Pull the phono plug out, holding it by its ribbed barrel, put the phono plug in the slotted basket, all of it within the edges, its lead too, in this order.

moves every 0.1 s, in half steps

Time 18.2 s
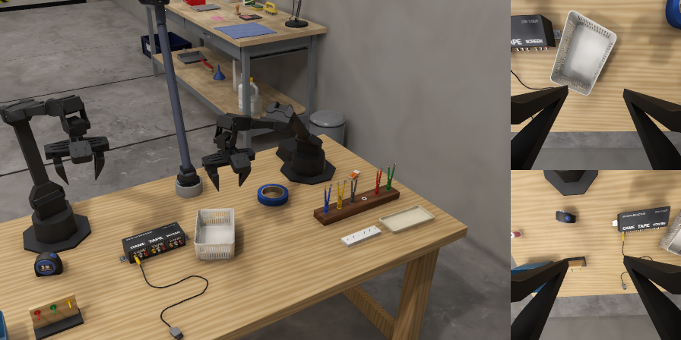C530 R391665521500600500591500542066 L484693553500600500591499541066

R498492501498500497495 L501474502495500503500
R502500503 L509472507
R509510504498500497494 L524472516
R523534507498498497500 L550462533
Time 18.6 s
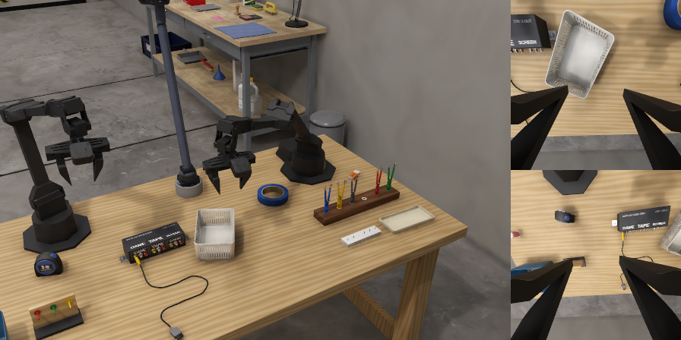C530 R392666521500600500591500541056 L485695553501600502591498541066

R539558512498496497494 L583444553
R553586515500494496500 L606436570
R563606516501494497495 L619438579
R566622514502494496500 L620442585
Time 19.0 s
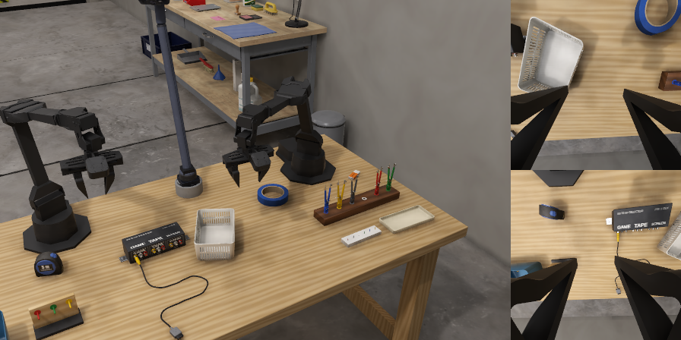C530 R399679522501600500590499544045 L500692563501600502591498541066

R567630511502494496495 L619448587
R565636508 L620444589
R561640505501496497496 L622440588
R556640504502496499500 L624442587
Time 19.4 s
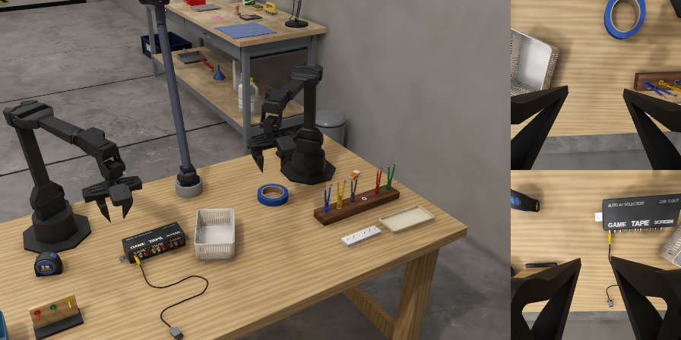C530 R409700523503600501589497546035 L518688576501600502591498541066

R548640506502496499500 L624444584
R539632507502496499500 L623450585
R531626509 L621456586
R523606507501498497500 L622462588
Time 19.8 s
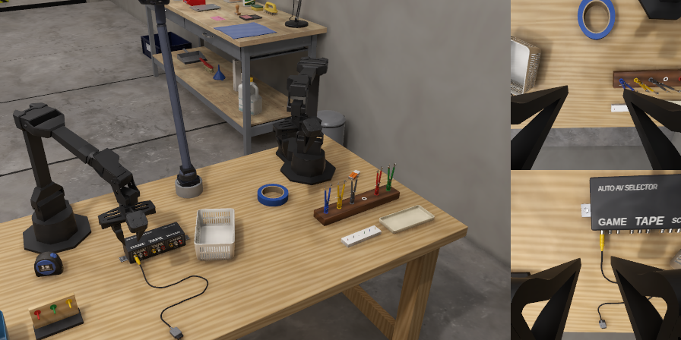C530 R415721524503600502588497548035 L537683588500600501591500540066

R513582506 L622468588
R506554503 L599474574
R504530502 L565478550
hold
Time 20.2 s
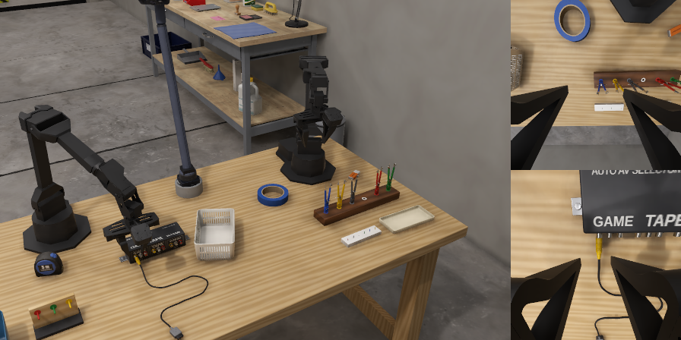C530 R416730525503600502588496548035 L552680597499600500591501541066

hold
R502504503500500500496 L510488513
R501512506500502500500 L535478528
R502524511499504498493 L564470546
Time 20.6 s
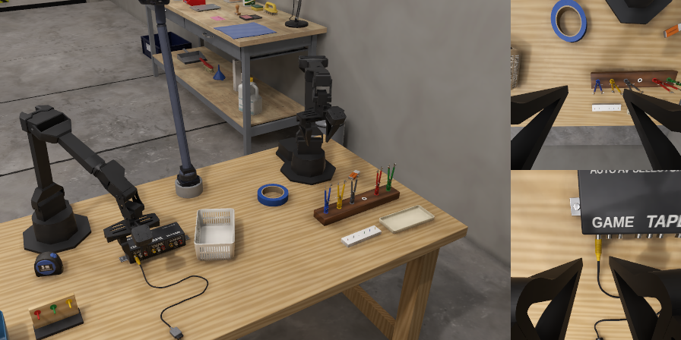C530 R416731525503600502588496547028 L555680599499600500591501541066

R503540512499506498500 L575468556
R504550511499506498500 L566472552
R503554510 L541480538
R503550505 L521486524
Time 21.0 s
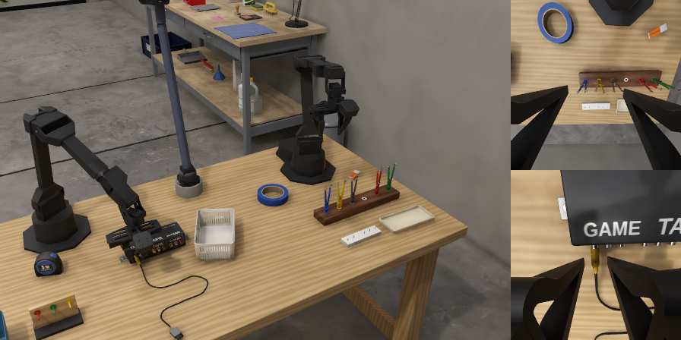C530 R416738526504600502589496545027 L564677605499600500591501541066

R502540503
R502528503
R502516503
hold
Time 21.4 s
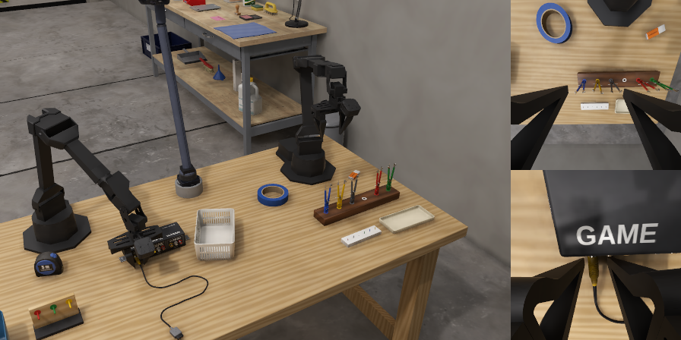C530 R416743527504600502589496545027 L565677606499600500591501541066

hold
R501502502500502500473
R501500502
hold
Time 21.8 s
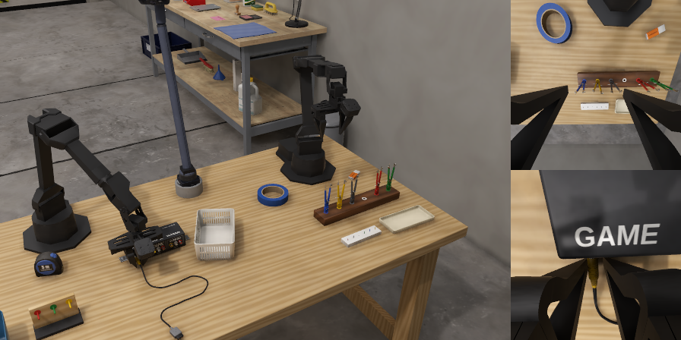C530 R416743527503600502590496544013 L565677606499600500591501541066

hold
hold
R505498501501500497500
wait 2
R507492491498500497500
R506486483495500496500
R508482474491500493500
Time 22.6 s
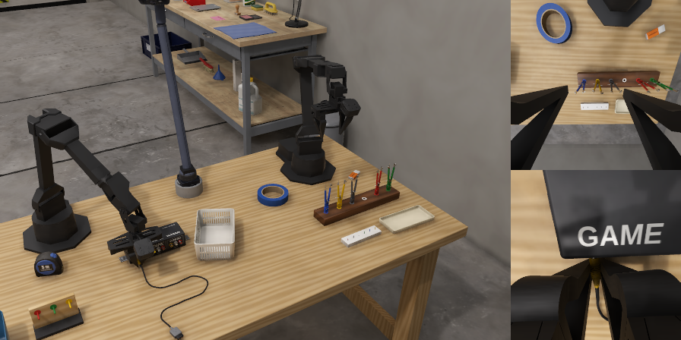C530 R416743527503600502590496544005 L565677606499600500591501541066

R509480469489500493500
R510480466488496491500
R511480463485494490500
R510480462487490489500
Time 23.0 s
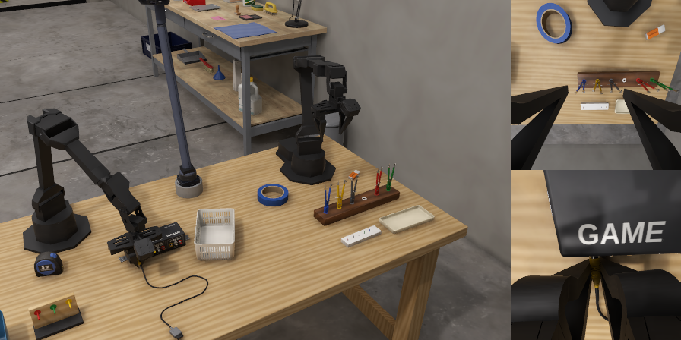C530 R416743526504600501589496545005 L565677606499600500591501541066

R508482463488490491500
R506484464488494491500
R508486463488498491500
R508484463489506493500
R508482463489512493500
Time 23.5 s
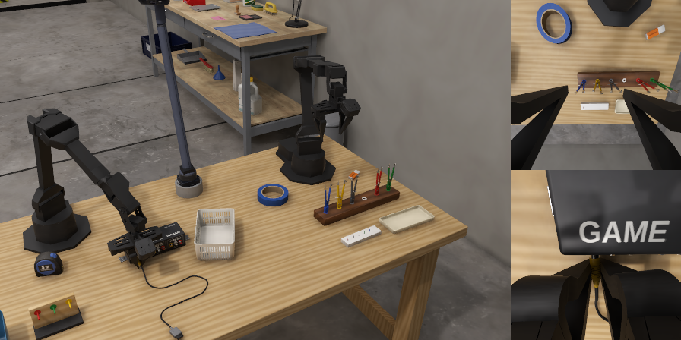C530 R416743526504600501588496547005 L565677606499600500591501541066

R510480462489514493500
R512478461489514493500
R513478462490508492500
R515480463490502492500
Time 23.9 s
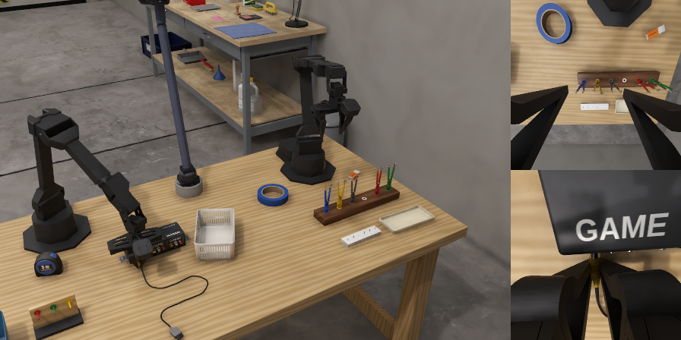C530 R416743525504600500591497541005 L565677606499600500591501541066

R517482462491496493500
R518484464493494492500
R514486469494494494500
hold
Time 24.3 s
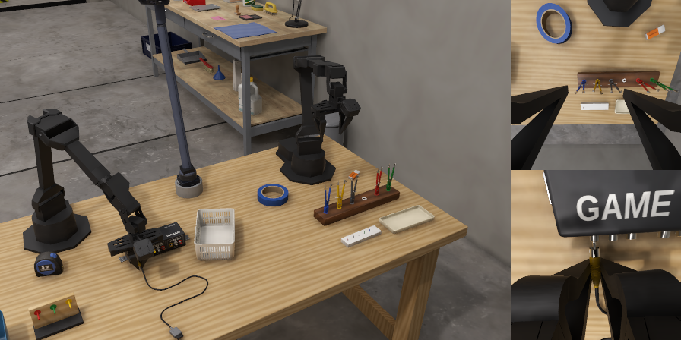C530 R417742522505600498590496544005 L565677606499600500591501541066

hold
hold
R512492486
R515492482
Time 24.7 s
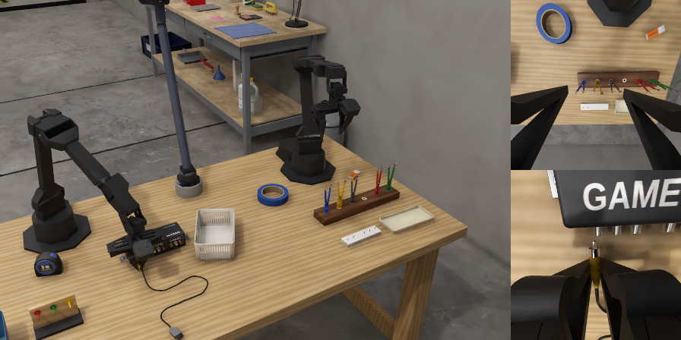C530 R417742522505600498590496544005 L565677606499600500591501541066

R516492476
R515490475
R517482474
R520468474498502497500
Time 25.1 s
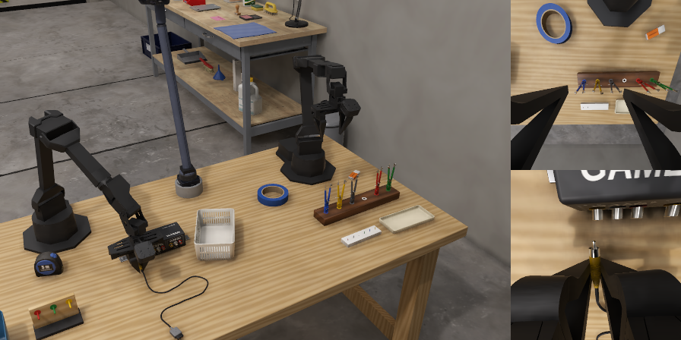C530 R419742519506600498590496544005 L565677606499600500591501541066

R525446471494504490500
R534422463488506484500
R547392449482510473500
R556360434477512465500
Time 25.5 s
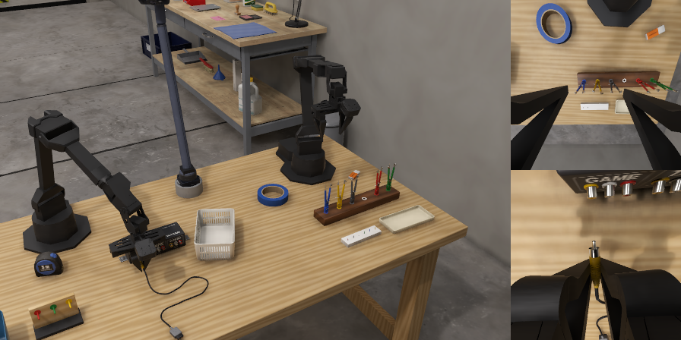C530 R422736515509599495591494542005 L565677606499600500591501541066

R562340424472516456500
R563330418470518453500
R562328417468520449500
R560326413467518448500
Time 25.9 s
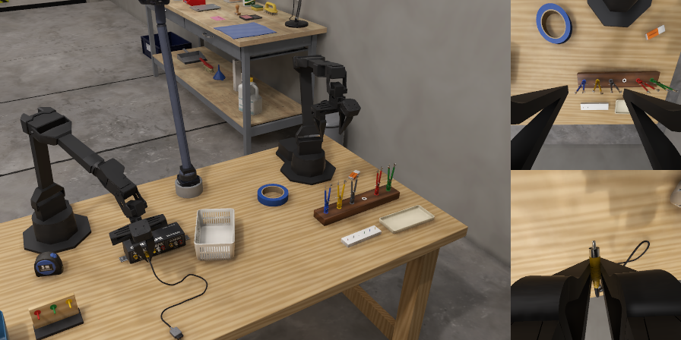C530 R431717504527595482592481535005 L565677606499600500591501541066

R561324415466518446500
R563320414467518445500
R566316419469518444500
R564312423468518442500
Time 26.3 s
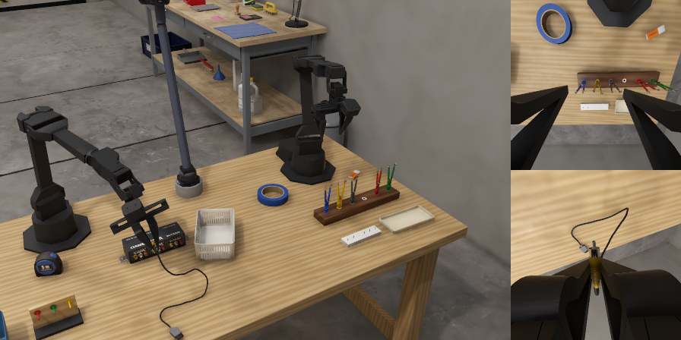C530 R440697491545582466588464531005 L565677606499600500591501541066

R558314426471518443500
R550318428471518443500
R550322428474516444500
R554326431475516445500
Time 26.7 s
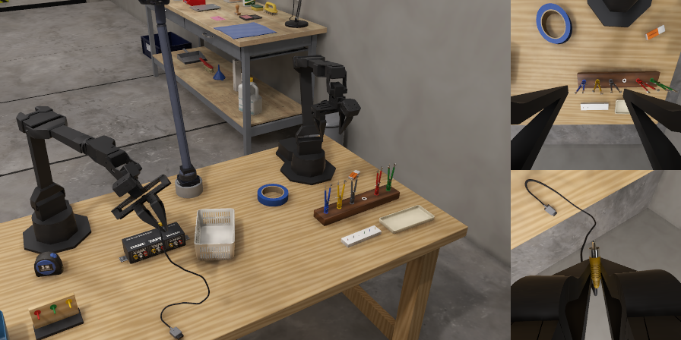C530 R449673481562562451578444529005 L565677606499600500591501541066

R558332429477514446500
R555336428477514446500
R550336428477512446500
R544336432479512445500
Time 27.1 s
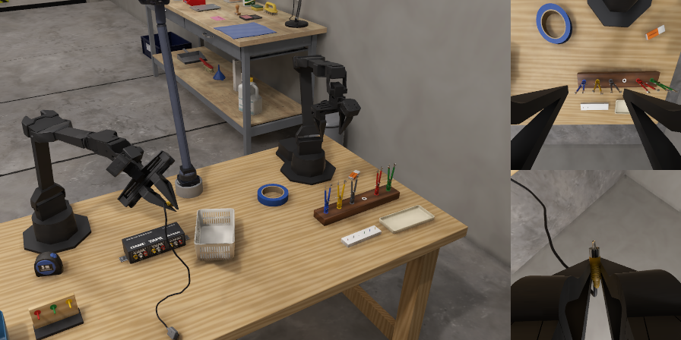C530 R458650470571538441563428530005 L565677606499600500591501541066

R533338446479508445500
R522340459479506445500
R512340477479504445500
R507340496480502447500
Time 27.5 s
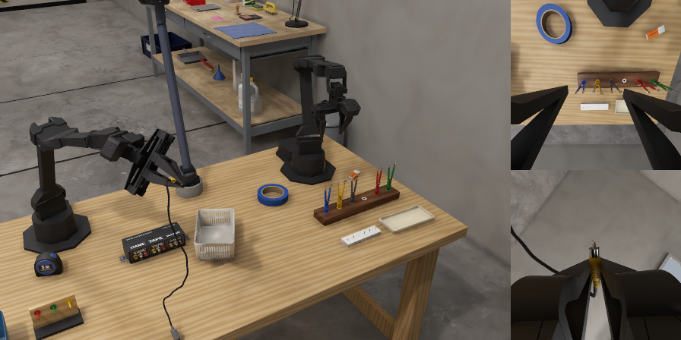C530 R463629462576512436543416535005 L565677606499600500591501541066

R499340526484498449500
R496340556486492453500
R497346585489486458500
R497352609491480461500
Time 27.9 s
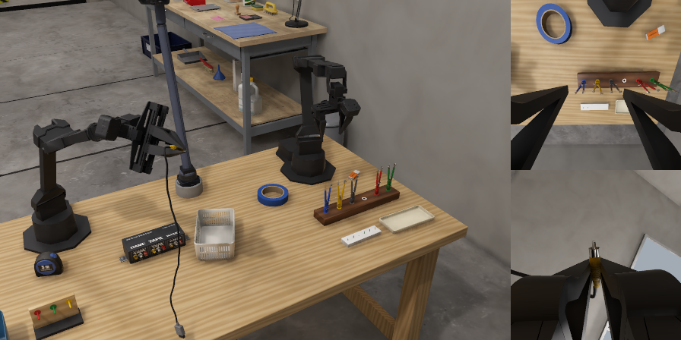C530 R465610466577491437522411540005 L565677606499600500591501541066

R493360634495476464500
R487360659497474464500
R479368680500472465500
R480392686503470470500
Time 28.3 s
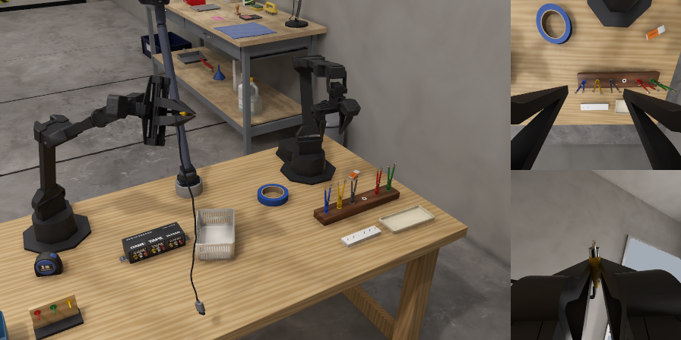C530 R469598485583481447504408539005 L565677606499600500591501541066

R481420683505468476500
R482438678508468482500
R479450673510468482500
R474454669511466484500
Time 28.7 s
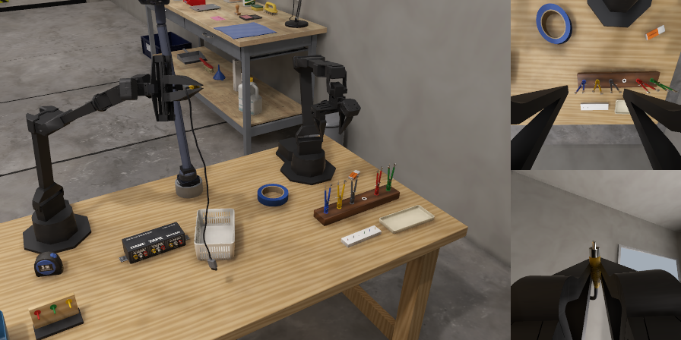C530 R471594510589478460491406532005 L565677606499600500591501541066

R473456667512466486500
R473456662512464486500
R473460662515464486500
R472462661513464487500
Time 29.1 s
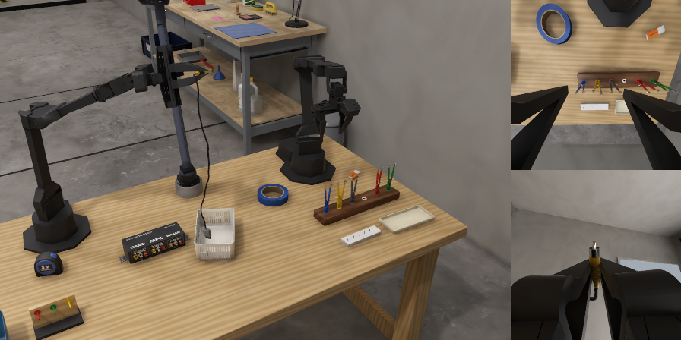C530 R473594533594479475484404521005 L565677606499600500591501541066

R471462659514464489500
R471460655514464489500
R469460637513468490500
R470460613513472490500
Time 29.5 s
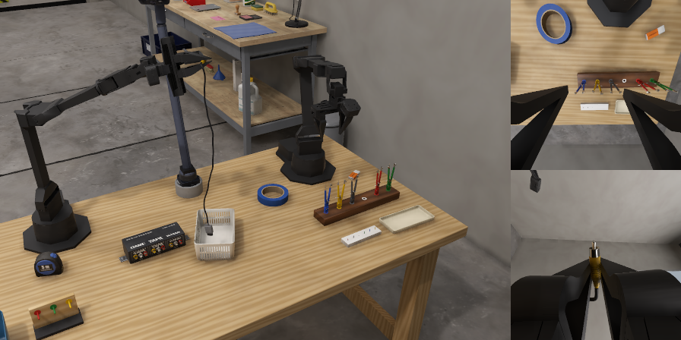C530 R474594556597479491480402509005 L565677606499600500591501541066

R470460583509480492500
R471460557508486490500
R469460534507492491500
hold
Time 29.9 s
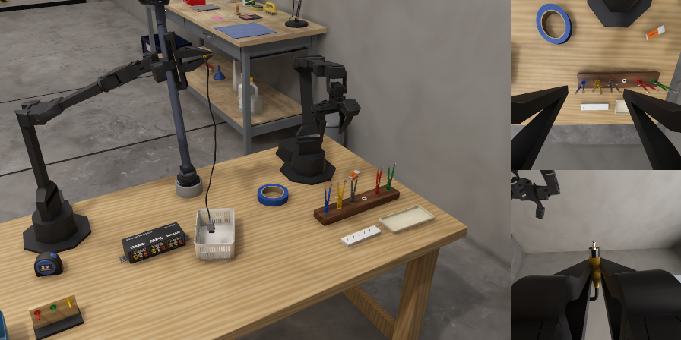C530 R474594567598479499479402502005 L565677606499600500591501541066

hold
hold
R469458502
hold
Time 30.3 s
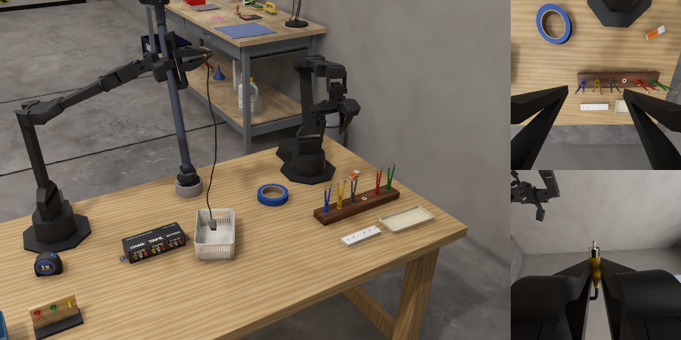C530 R474594568598479499479402501005 L565677606499600500591501541066

hold
hold
hold
hold
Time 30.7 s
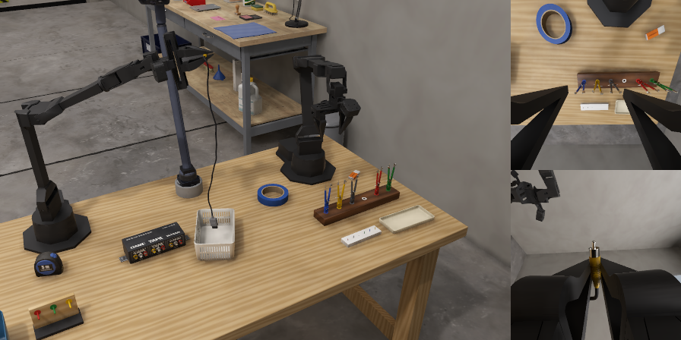C530 R474594568598479499479402501005 L565677606499600500591501541066

hold
hold
hold
hold
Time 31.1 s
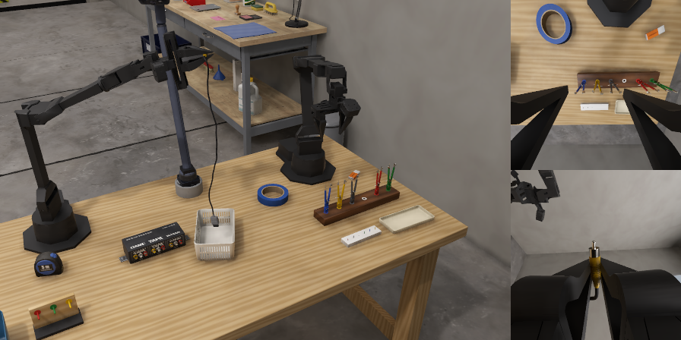C530 R474594568598479499479402501005 L565677606499600500591501541066

hold
hold
hold
hold
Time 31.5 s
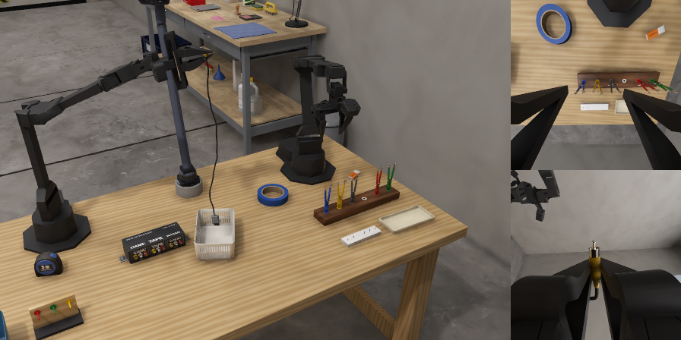C530 R474594568598479499479402501005 L565677606499600500591501541066

hold
hold
hold
hold
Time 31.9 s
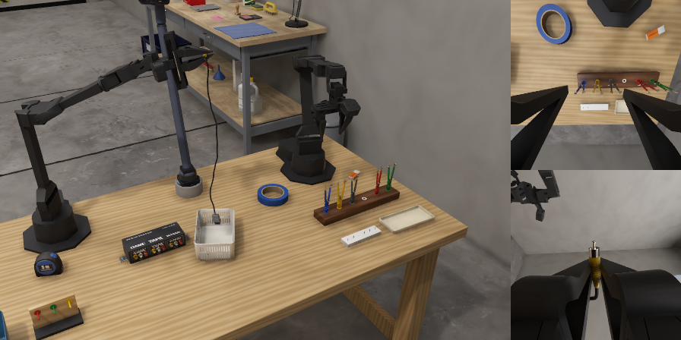C530 R474594568598479499479402501005 L565677606499600500591501541066

hold
hold
hold
hold
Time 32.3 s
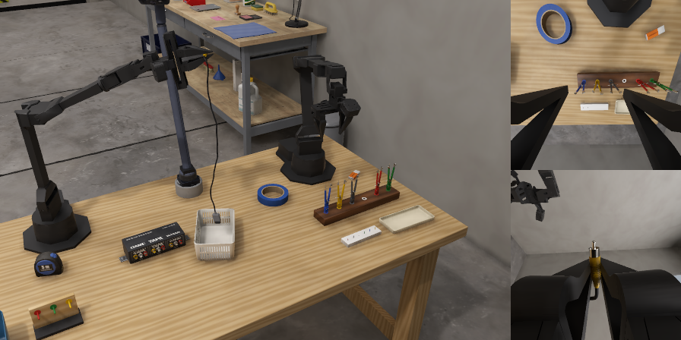C530 R474594568598479499479402501005 L565677606499600500591501541066

hold
hold
hold
hold
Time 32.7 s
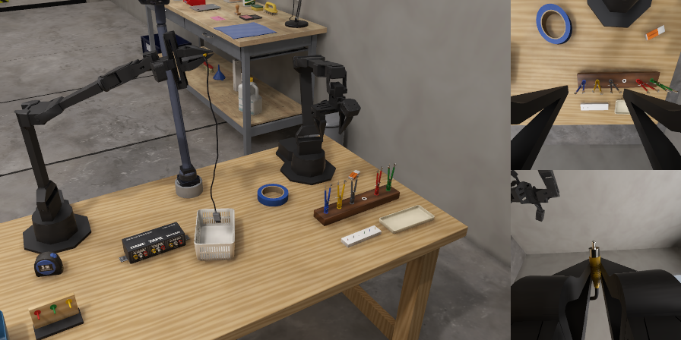C530 R474594568598479499479402501005 L565677606499600500591501541066

hold
hold
hold
hold
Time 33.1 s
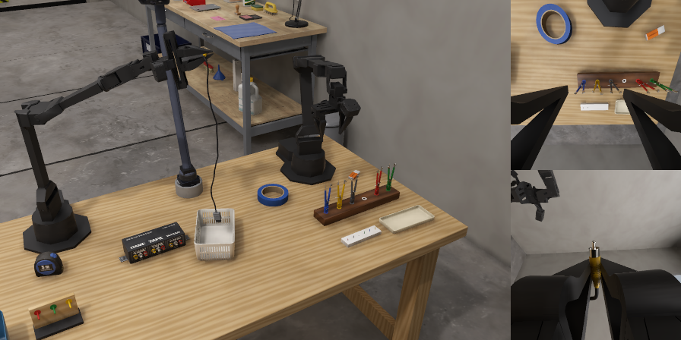C530 R474594568598479499479402501005 L565677606499600500591501541066

hold
hold
hold
hold
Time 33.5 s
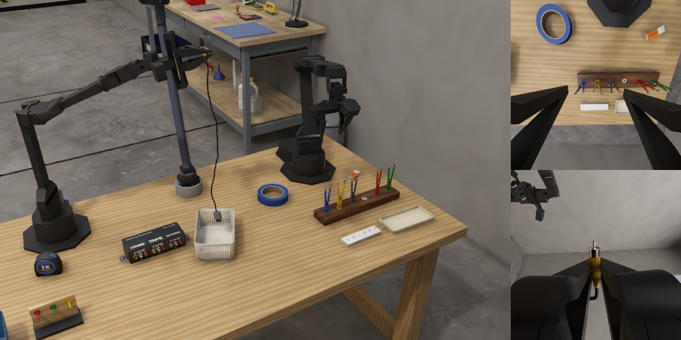C530 R474594568598479499479402501005 L565677606499600500591501541066

hold
hold
hold
hold
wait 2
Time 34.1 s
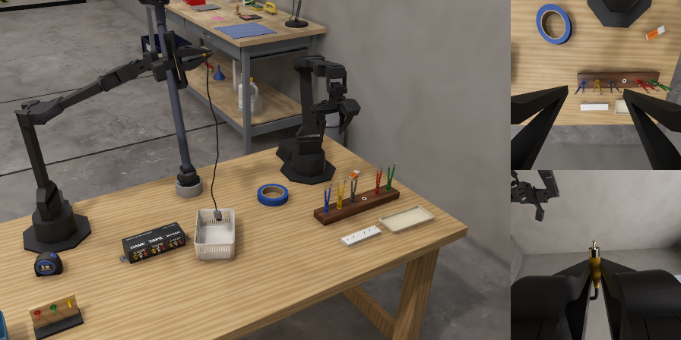C530 R474594568598479499479402501005 L565677606499600500591501541066

hold
hold
R474478504500500496500
R477496504500500500500
R482518506500498507500
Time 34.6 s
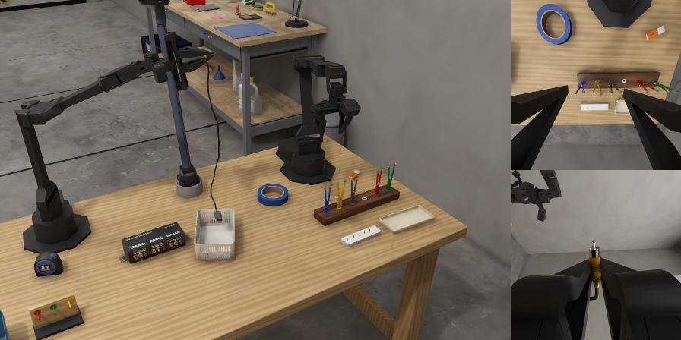C530 R474596568598481499481402501005 L565677606499600500591501542066

R482530506499498510500
R481544504500498512500
R479554501500500512500
R474556492501502513500
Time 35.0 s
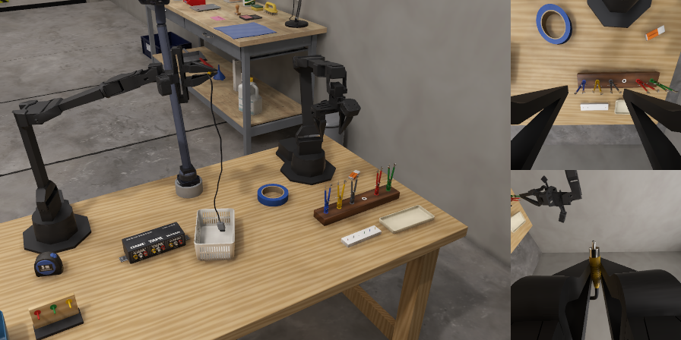C530 R476609568600492500492400501005 L565677606499600500591501542066

R472546477499506514500
R472528440501514513500
R472516402500522512500
R476506373501528509500
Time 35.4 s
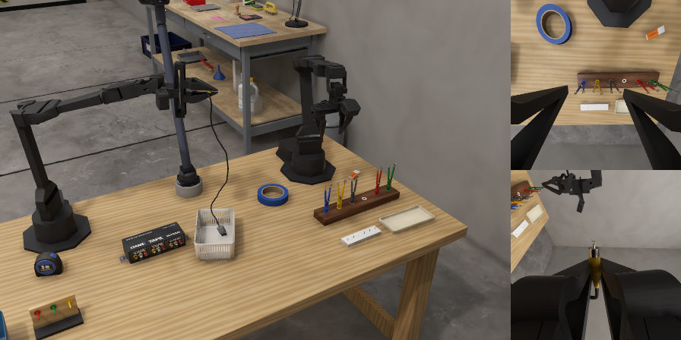C530 R476620559600504493504400501005 L565677606499600500591501542066

R476500358501530506500
R483500350501532506500
R491502347501532506500
R498506355501528506500
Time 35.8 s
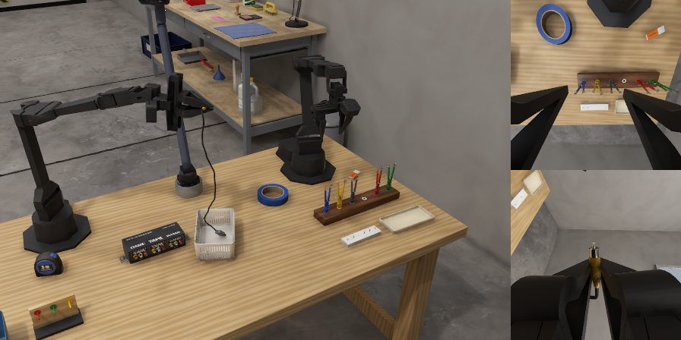C530 R475622537597509477509400498005 L565677606499600500591501542066

R502510373502524508500
R501520416503516510500
R503532466503506512500
R504546523504496514500
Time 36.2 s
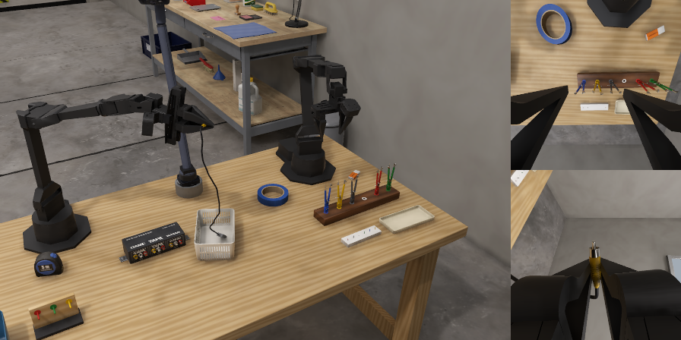C530 R475628524594516469515401495005 L565677606499600500591501542066

R506558569505486516500
R508566607507480519500
R503556631506474518500
R500544642505472516500
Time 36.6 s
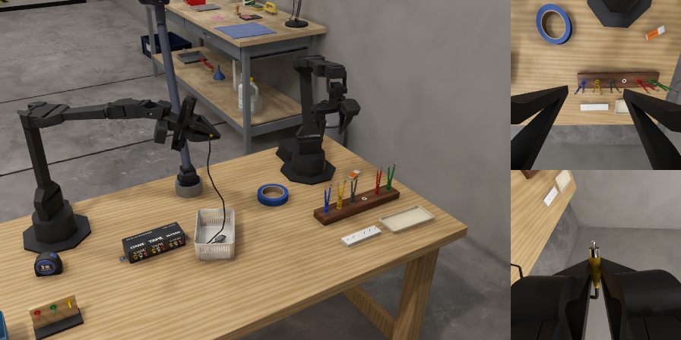C530 R479642539593529480529404494005 L565677606499600500591501542066

R498534645504472511500
R494530647503472510500
R494530647503472510500
R493532648502470511500
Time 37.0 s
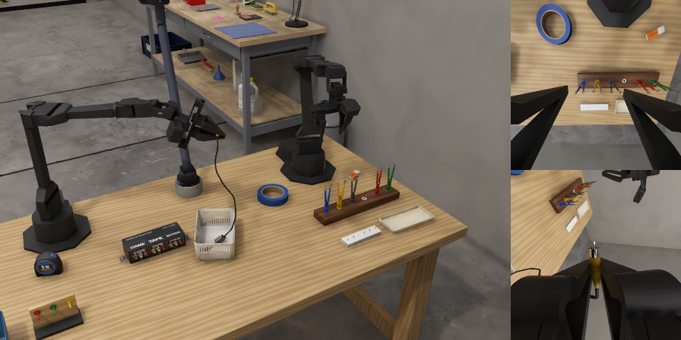C530 R481652561592538494538408496005 L565677606499600500591501542066

R493534648502470511500
R495540645502472511500
R502550636501474513500
R511564609500480516500
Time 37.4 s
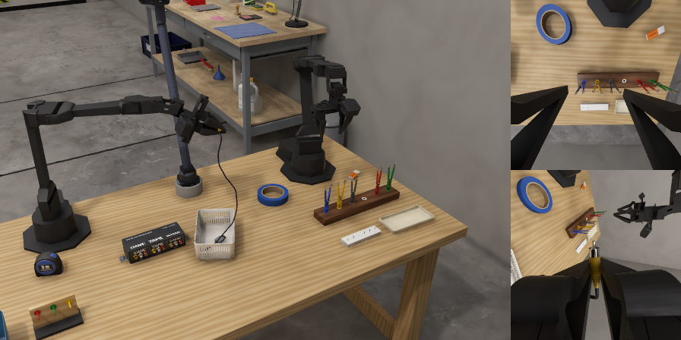C530 R480659582589545508545410501005 L565677606499600500591501542066

R523574577501486521500
R539588542500494523500
R552598521499498526500
R545604508496500528500
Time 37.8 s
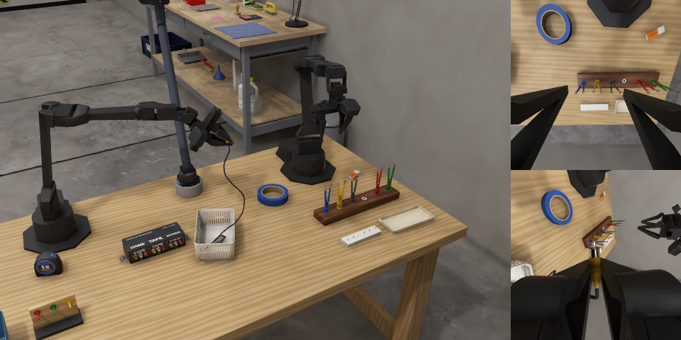C530 R486676589581557511557418504005 L565677606499600500591501542066

R527602503494500529500
R489588497490494529500
R455576492484490528500
R437560488481484527500
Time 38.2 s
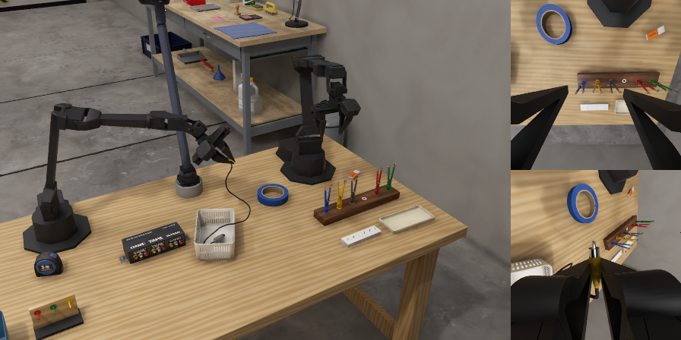C530 R485693589570571509570430511005 L565677606499600500591501542066

R433548484482484525500
R442524460482488520500
R451504434484496516500
R460498401484500516500
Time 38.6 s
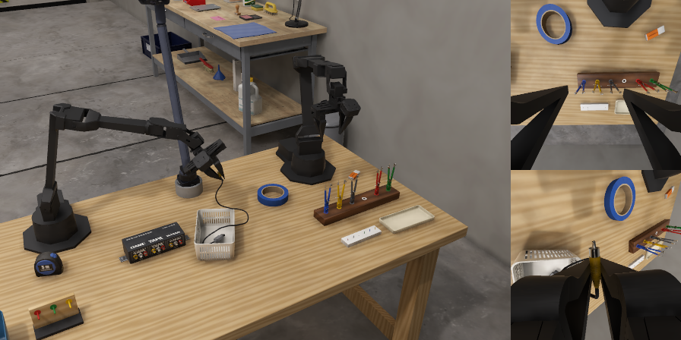C530 R476704583556582506580444522005 L565677606499600500591501542066

R465502379484502521500
R475516375483500526500
R485530384484496532500
R498548406484488532500
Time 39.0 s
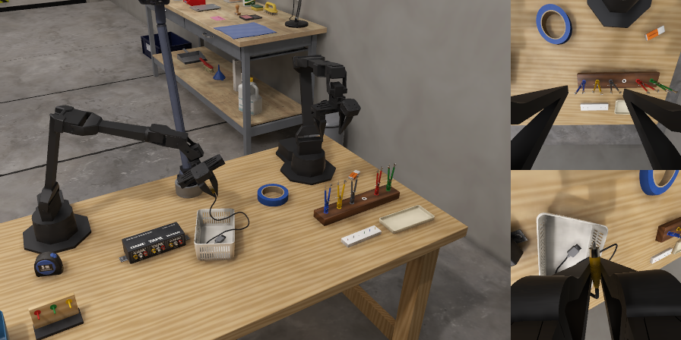C530 R472709565542591499587460528005 L565677606499600500591501542066

R505558425486482531500
R508560442490478529500
R510560454492478526500
R508562467495482526500
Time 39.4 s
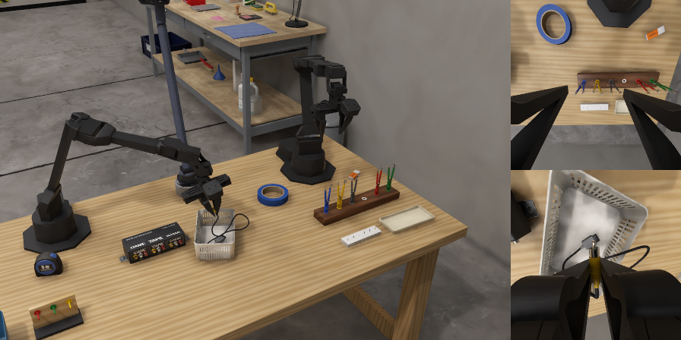C530 R472721556526597497589478540005 L565677606499600500591501542066

R508564479498486524500
R505560488500492523500
R505556492502496522500
R504552495501498521500
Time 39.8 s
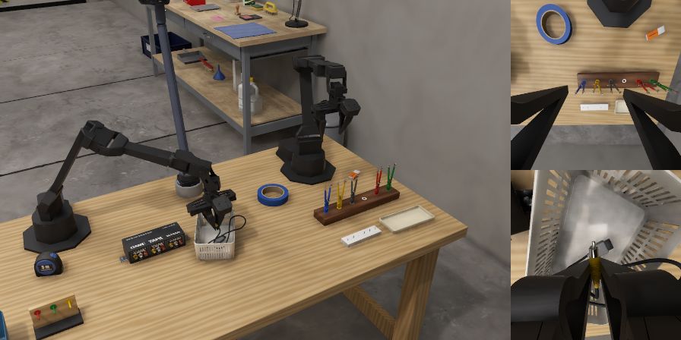C530 R472732555512599498589490544005 L565677606499600500591501542066

R505548497502500520500
R505540497502500515500
R505530497500500512500
R507514496501500506500
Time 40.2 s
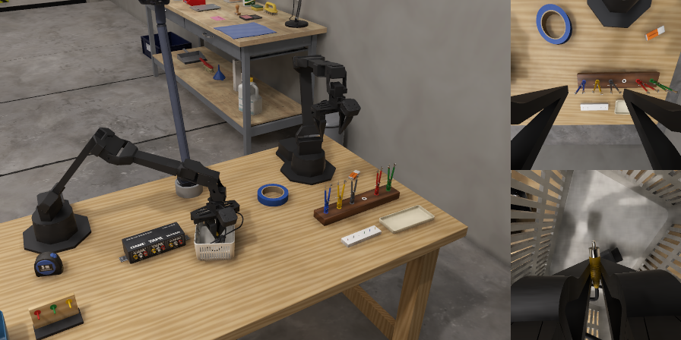C530 R472740555502600499590499544005 L565677606499600500591501542066

hold
hold
hold
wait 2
R502490496
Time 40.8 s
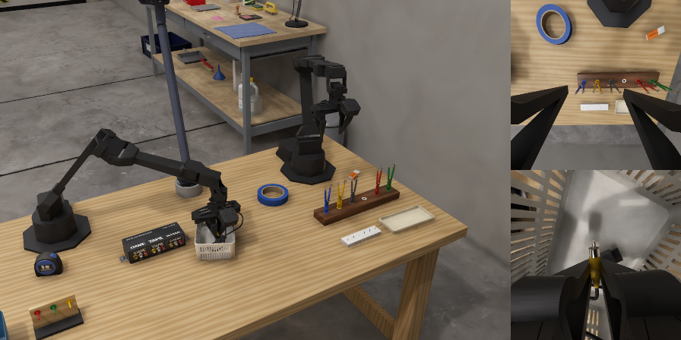C530 R472740555501600499590499545005 L565677606499600500591501542066

R502478496
R503458498500500496500
R505440497498500489500
R509420499497500479500
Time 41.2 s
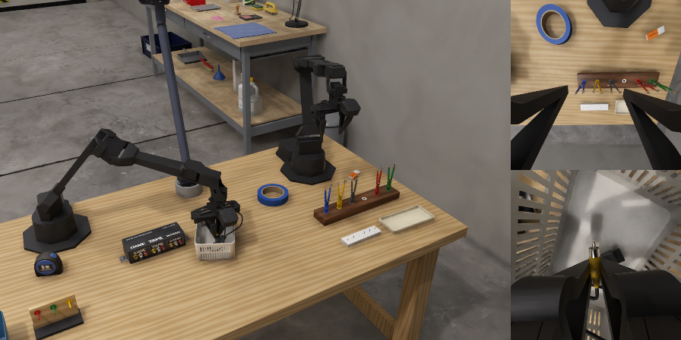C530 R471740555500600499590501544005 L565677606499600500591501542066

R511398498497500467500
R512380500495500456500
R513372502495500452500
R509370504495500449500
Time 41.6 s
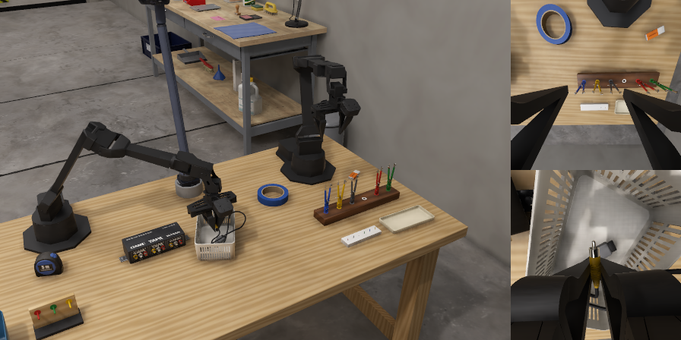C530 R472731555513599498589489545005 L565677606499600500591501542066

R508370505496500446500
R503366505495502445500
R499362505496502442500
R495360508495500440500
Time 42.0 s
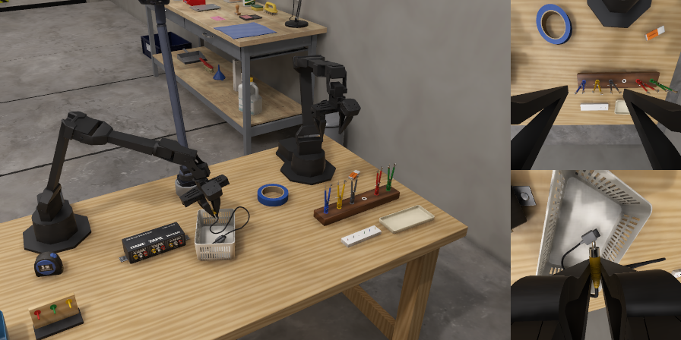C530 R472717555536593496584470544005 L565677606499600500591501542066

R492358510496500438500
R490352511497500439500
R486342511496500442500
R479334515498500445500
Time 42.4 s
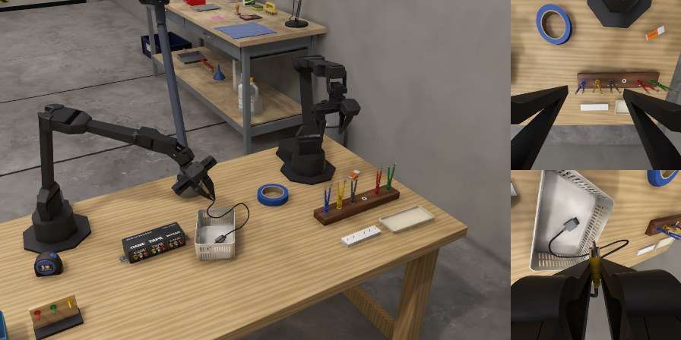C530 R471701556559580494573449545005 L565677606499600500591501542066

R471330522500498449500
R463332531501496451500
R453338542503494454500
R446346553504492456500
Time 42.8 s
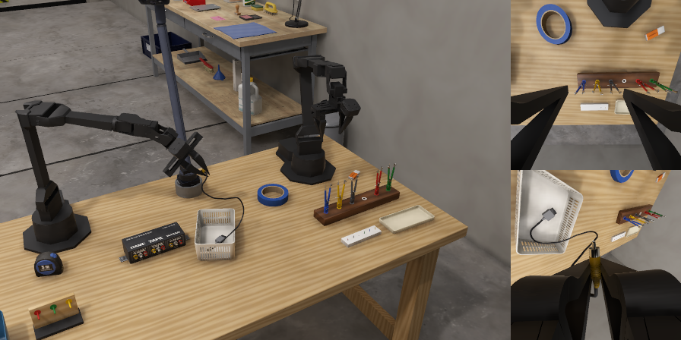C530 R467681560576565495560434546005 L565677606499600500591501542066

R437352563505490457500
R434358569507488456500
R436366573508488458500
R440378568508488463500
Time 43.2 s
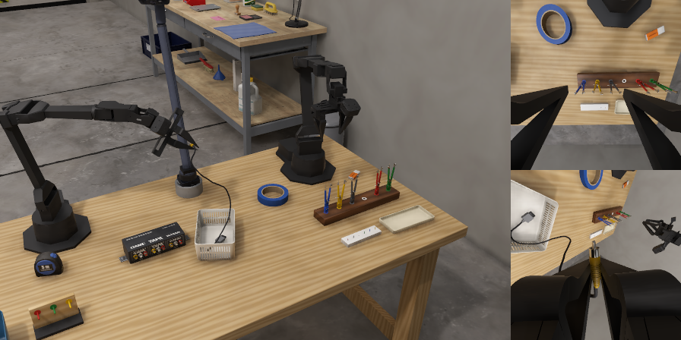C530 R459664569586550501544423546005 L565677606499600500591501542066

R450398560507488468500
R471448533502494485500
R495502508499498503500
R515552486497504518500
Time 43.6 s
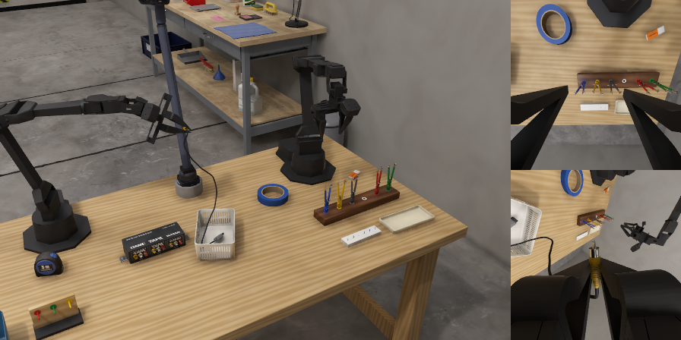C530 R455656576590543506535418546005 L565677606499600500591501542066

R531588474496506528500
R542608466494508534500
R546610459495508535500
R548608455495508535500
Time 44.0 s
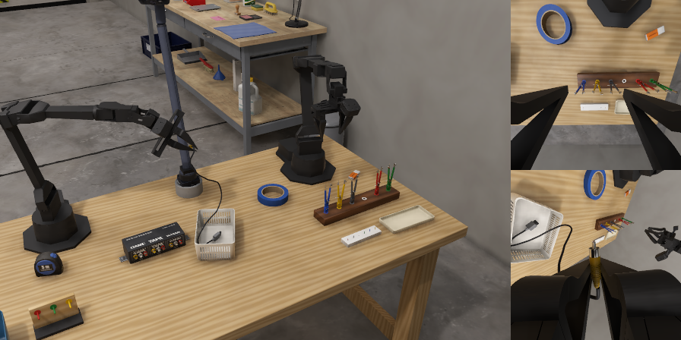C530 R460672572581558502551427546005 L565677607499600500591501542066

R547608454498508536500
R545606455500508535500
R542604457500508535500
R537598460499508538500
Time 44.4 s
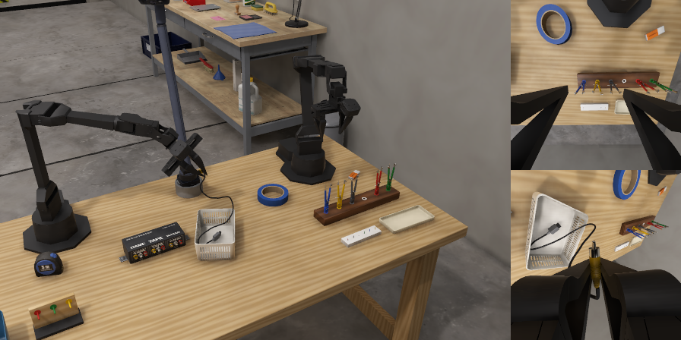C530 R466691565568574498567440544005 L565677607499600500591501542066

R531594463499508542500
R526590461500508544500
R521586457501508546500
R520584451503510545500
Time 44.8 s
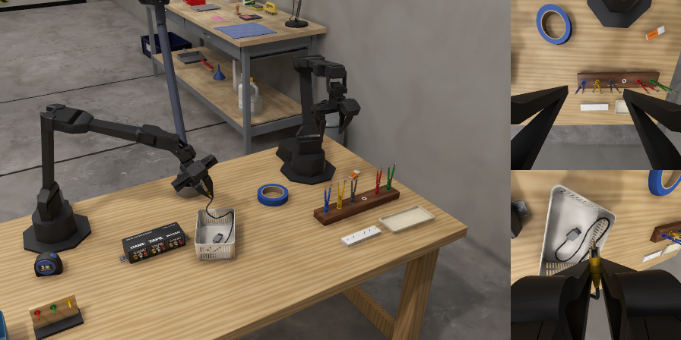C530 R470707560547588496581458541005 L565677607499600500591501542066

R520580447504512542500
R517578446505514539500
R513572448505514536500
R508566458505512536500
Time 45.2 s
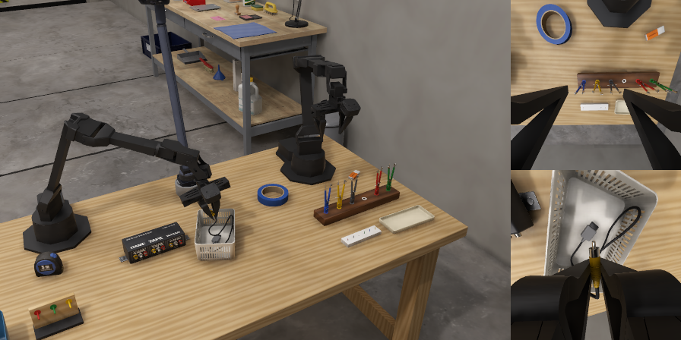C530 R471721552525597496591478535005 L565677607499600500591501542066

R505560469506510534500
R503558482504506530500
R503556489504504526500
R506554494504502519500
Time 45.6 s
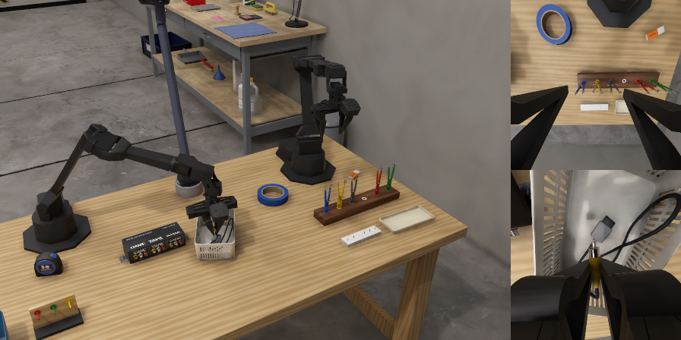C530 R471733549506600498595495531005 L565677607499600500591501542066

R508548498502502511500
R510540497
R510530497
R510516497
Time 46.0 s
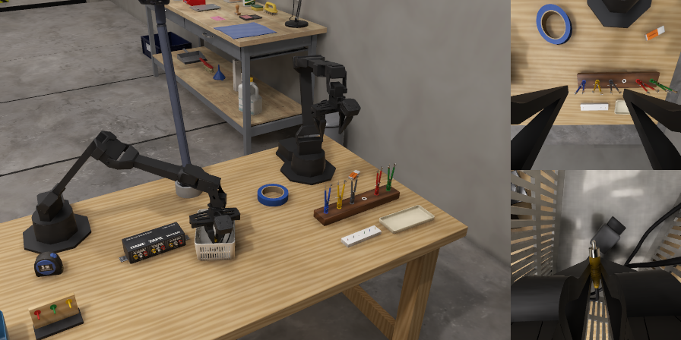C530 R471741549500600499595501531005 L565677607499600500591501542066

hold
hold
hold
hold
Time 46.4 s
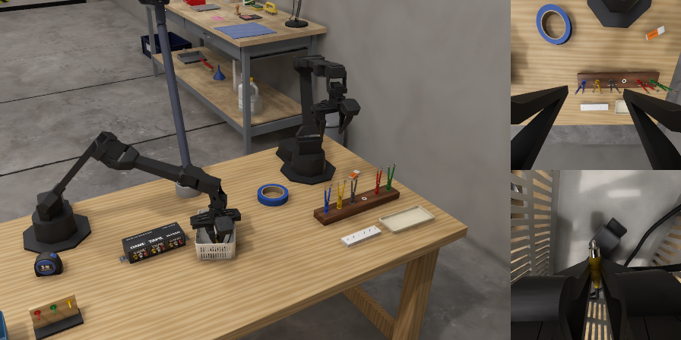C530 R472742548501600499595500531005 L565677607499600500591501542066

R502502496499500498514
hold
hold
hold
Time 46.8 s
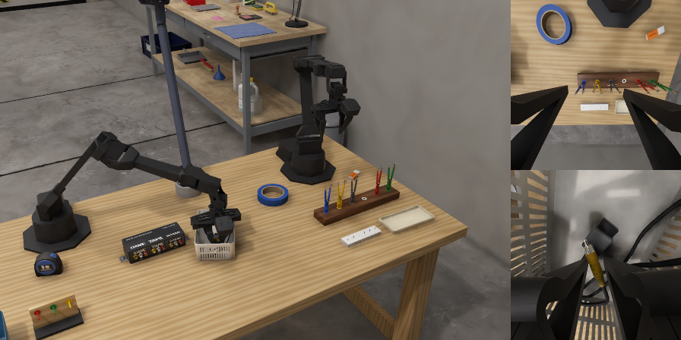C530 R472742548502600499595499531019 L565677607499600500591501542066

R500496496
R500486496
R500466496
R501436495
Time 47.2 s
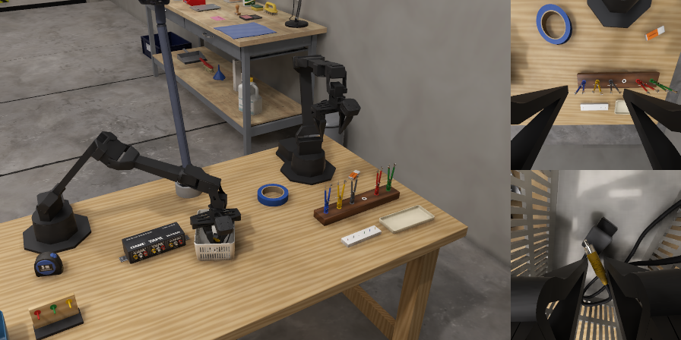C530 R471741549500600499595501531019 L565677607499600500591501542066

R503404494
R504370495
R501342497499500491540
R495320499498500489540
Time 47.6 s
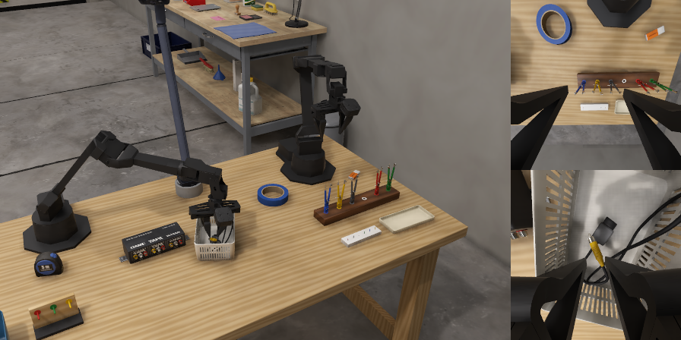C530 R470731548496600500595504531027 L565677607499600500591501542066

R482310501499500487540
R462314506499500487535
R445328509
R433350512
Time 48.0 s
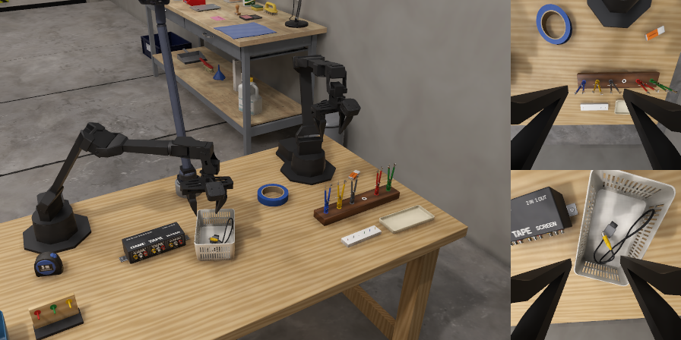C530 R465710549497600500595503531063 L565677607499600500591501542066

R429380514
R435408513
R451430511
hold
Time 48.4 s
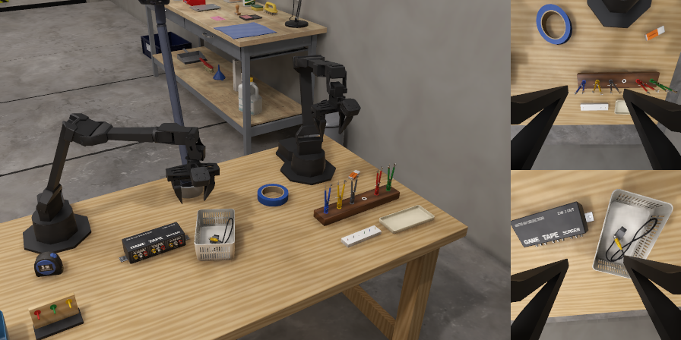C530 R456701551498600500595502531066 L565677607499600500591501542066

hold
hold
hold
hold
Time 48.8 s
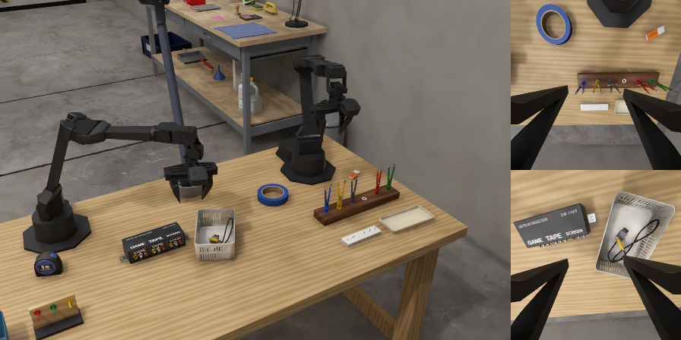C530 R455701551497600500595503531066 L565677607499600500591501542066

hold
hold
hold
hold
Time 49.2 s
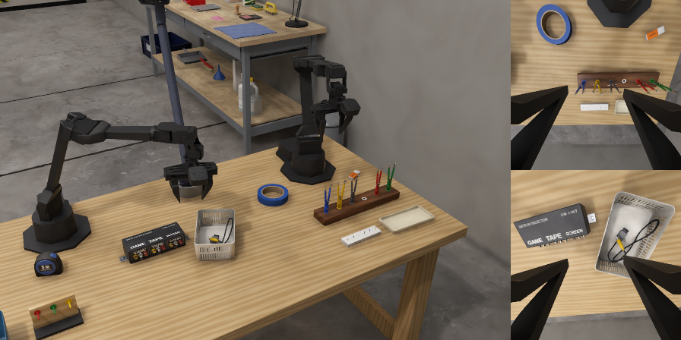C530 R455701551497600500595503531066 L565677607499600500591501542066

hold
hold
hold
hold
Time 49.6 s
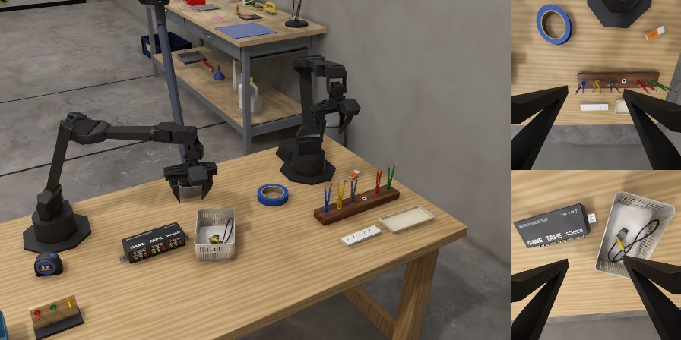C530 R455701551497600500595503531066 L565677607499600500591501542066

hold
hold
hold
hold
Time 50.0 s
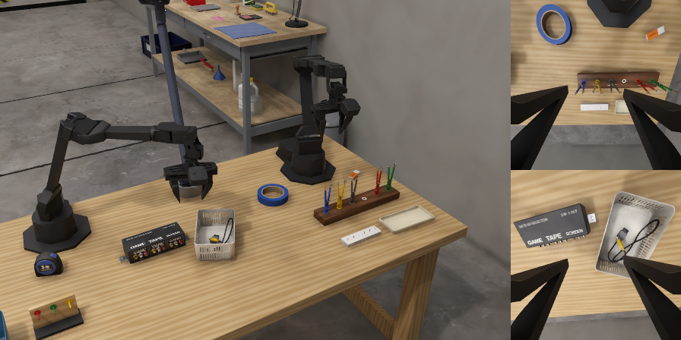C530 R455701551497600500595503531066 L565677607499600500591501542066

done
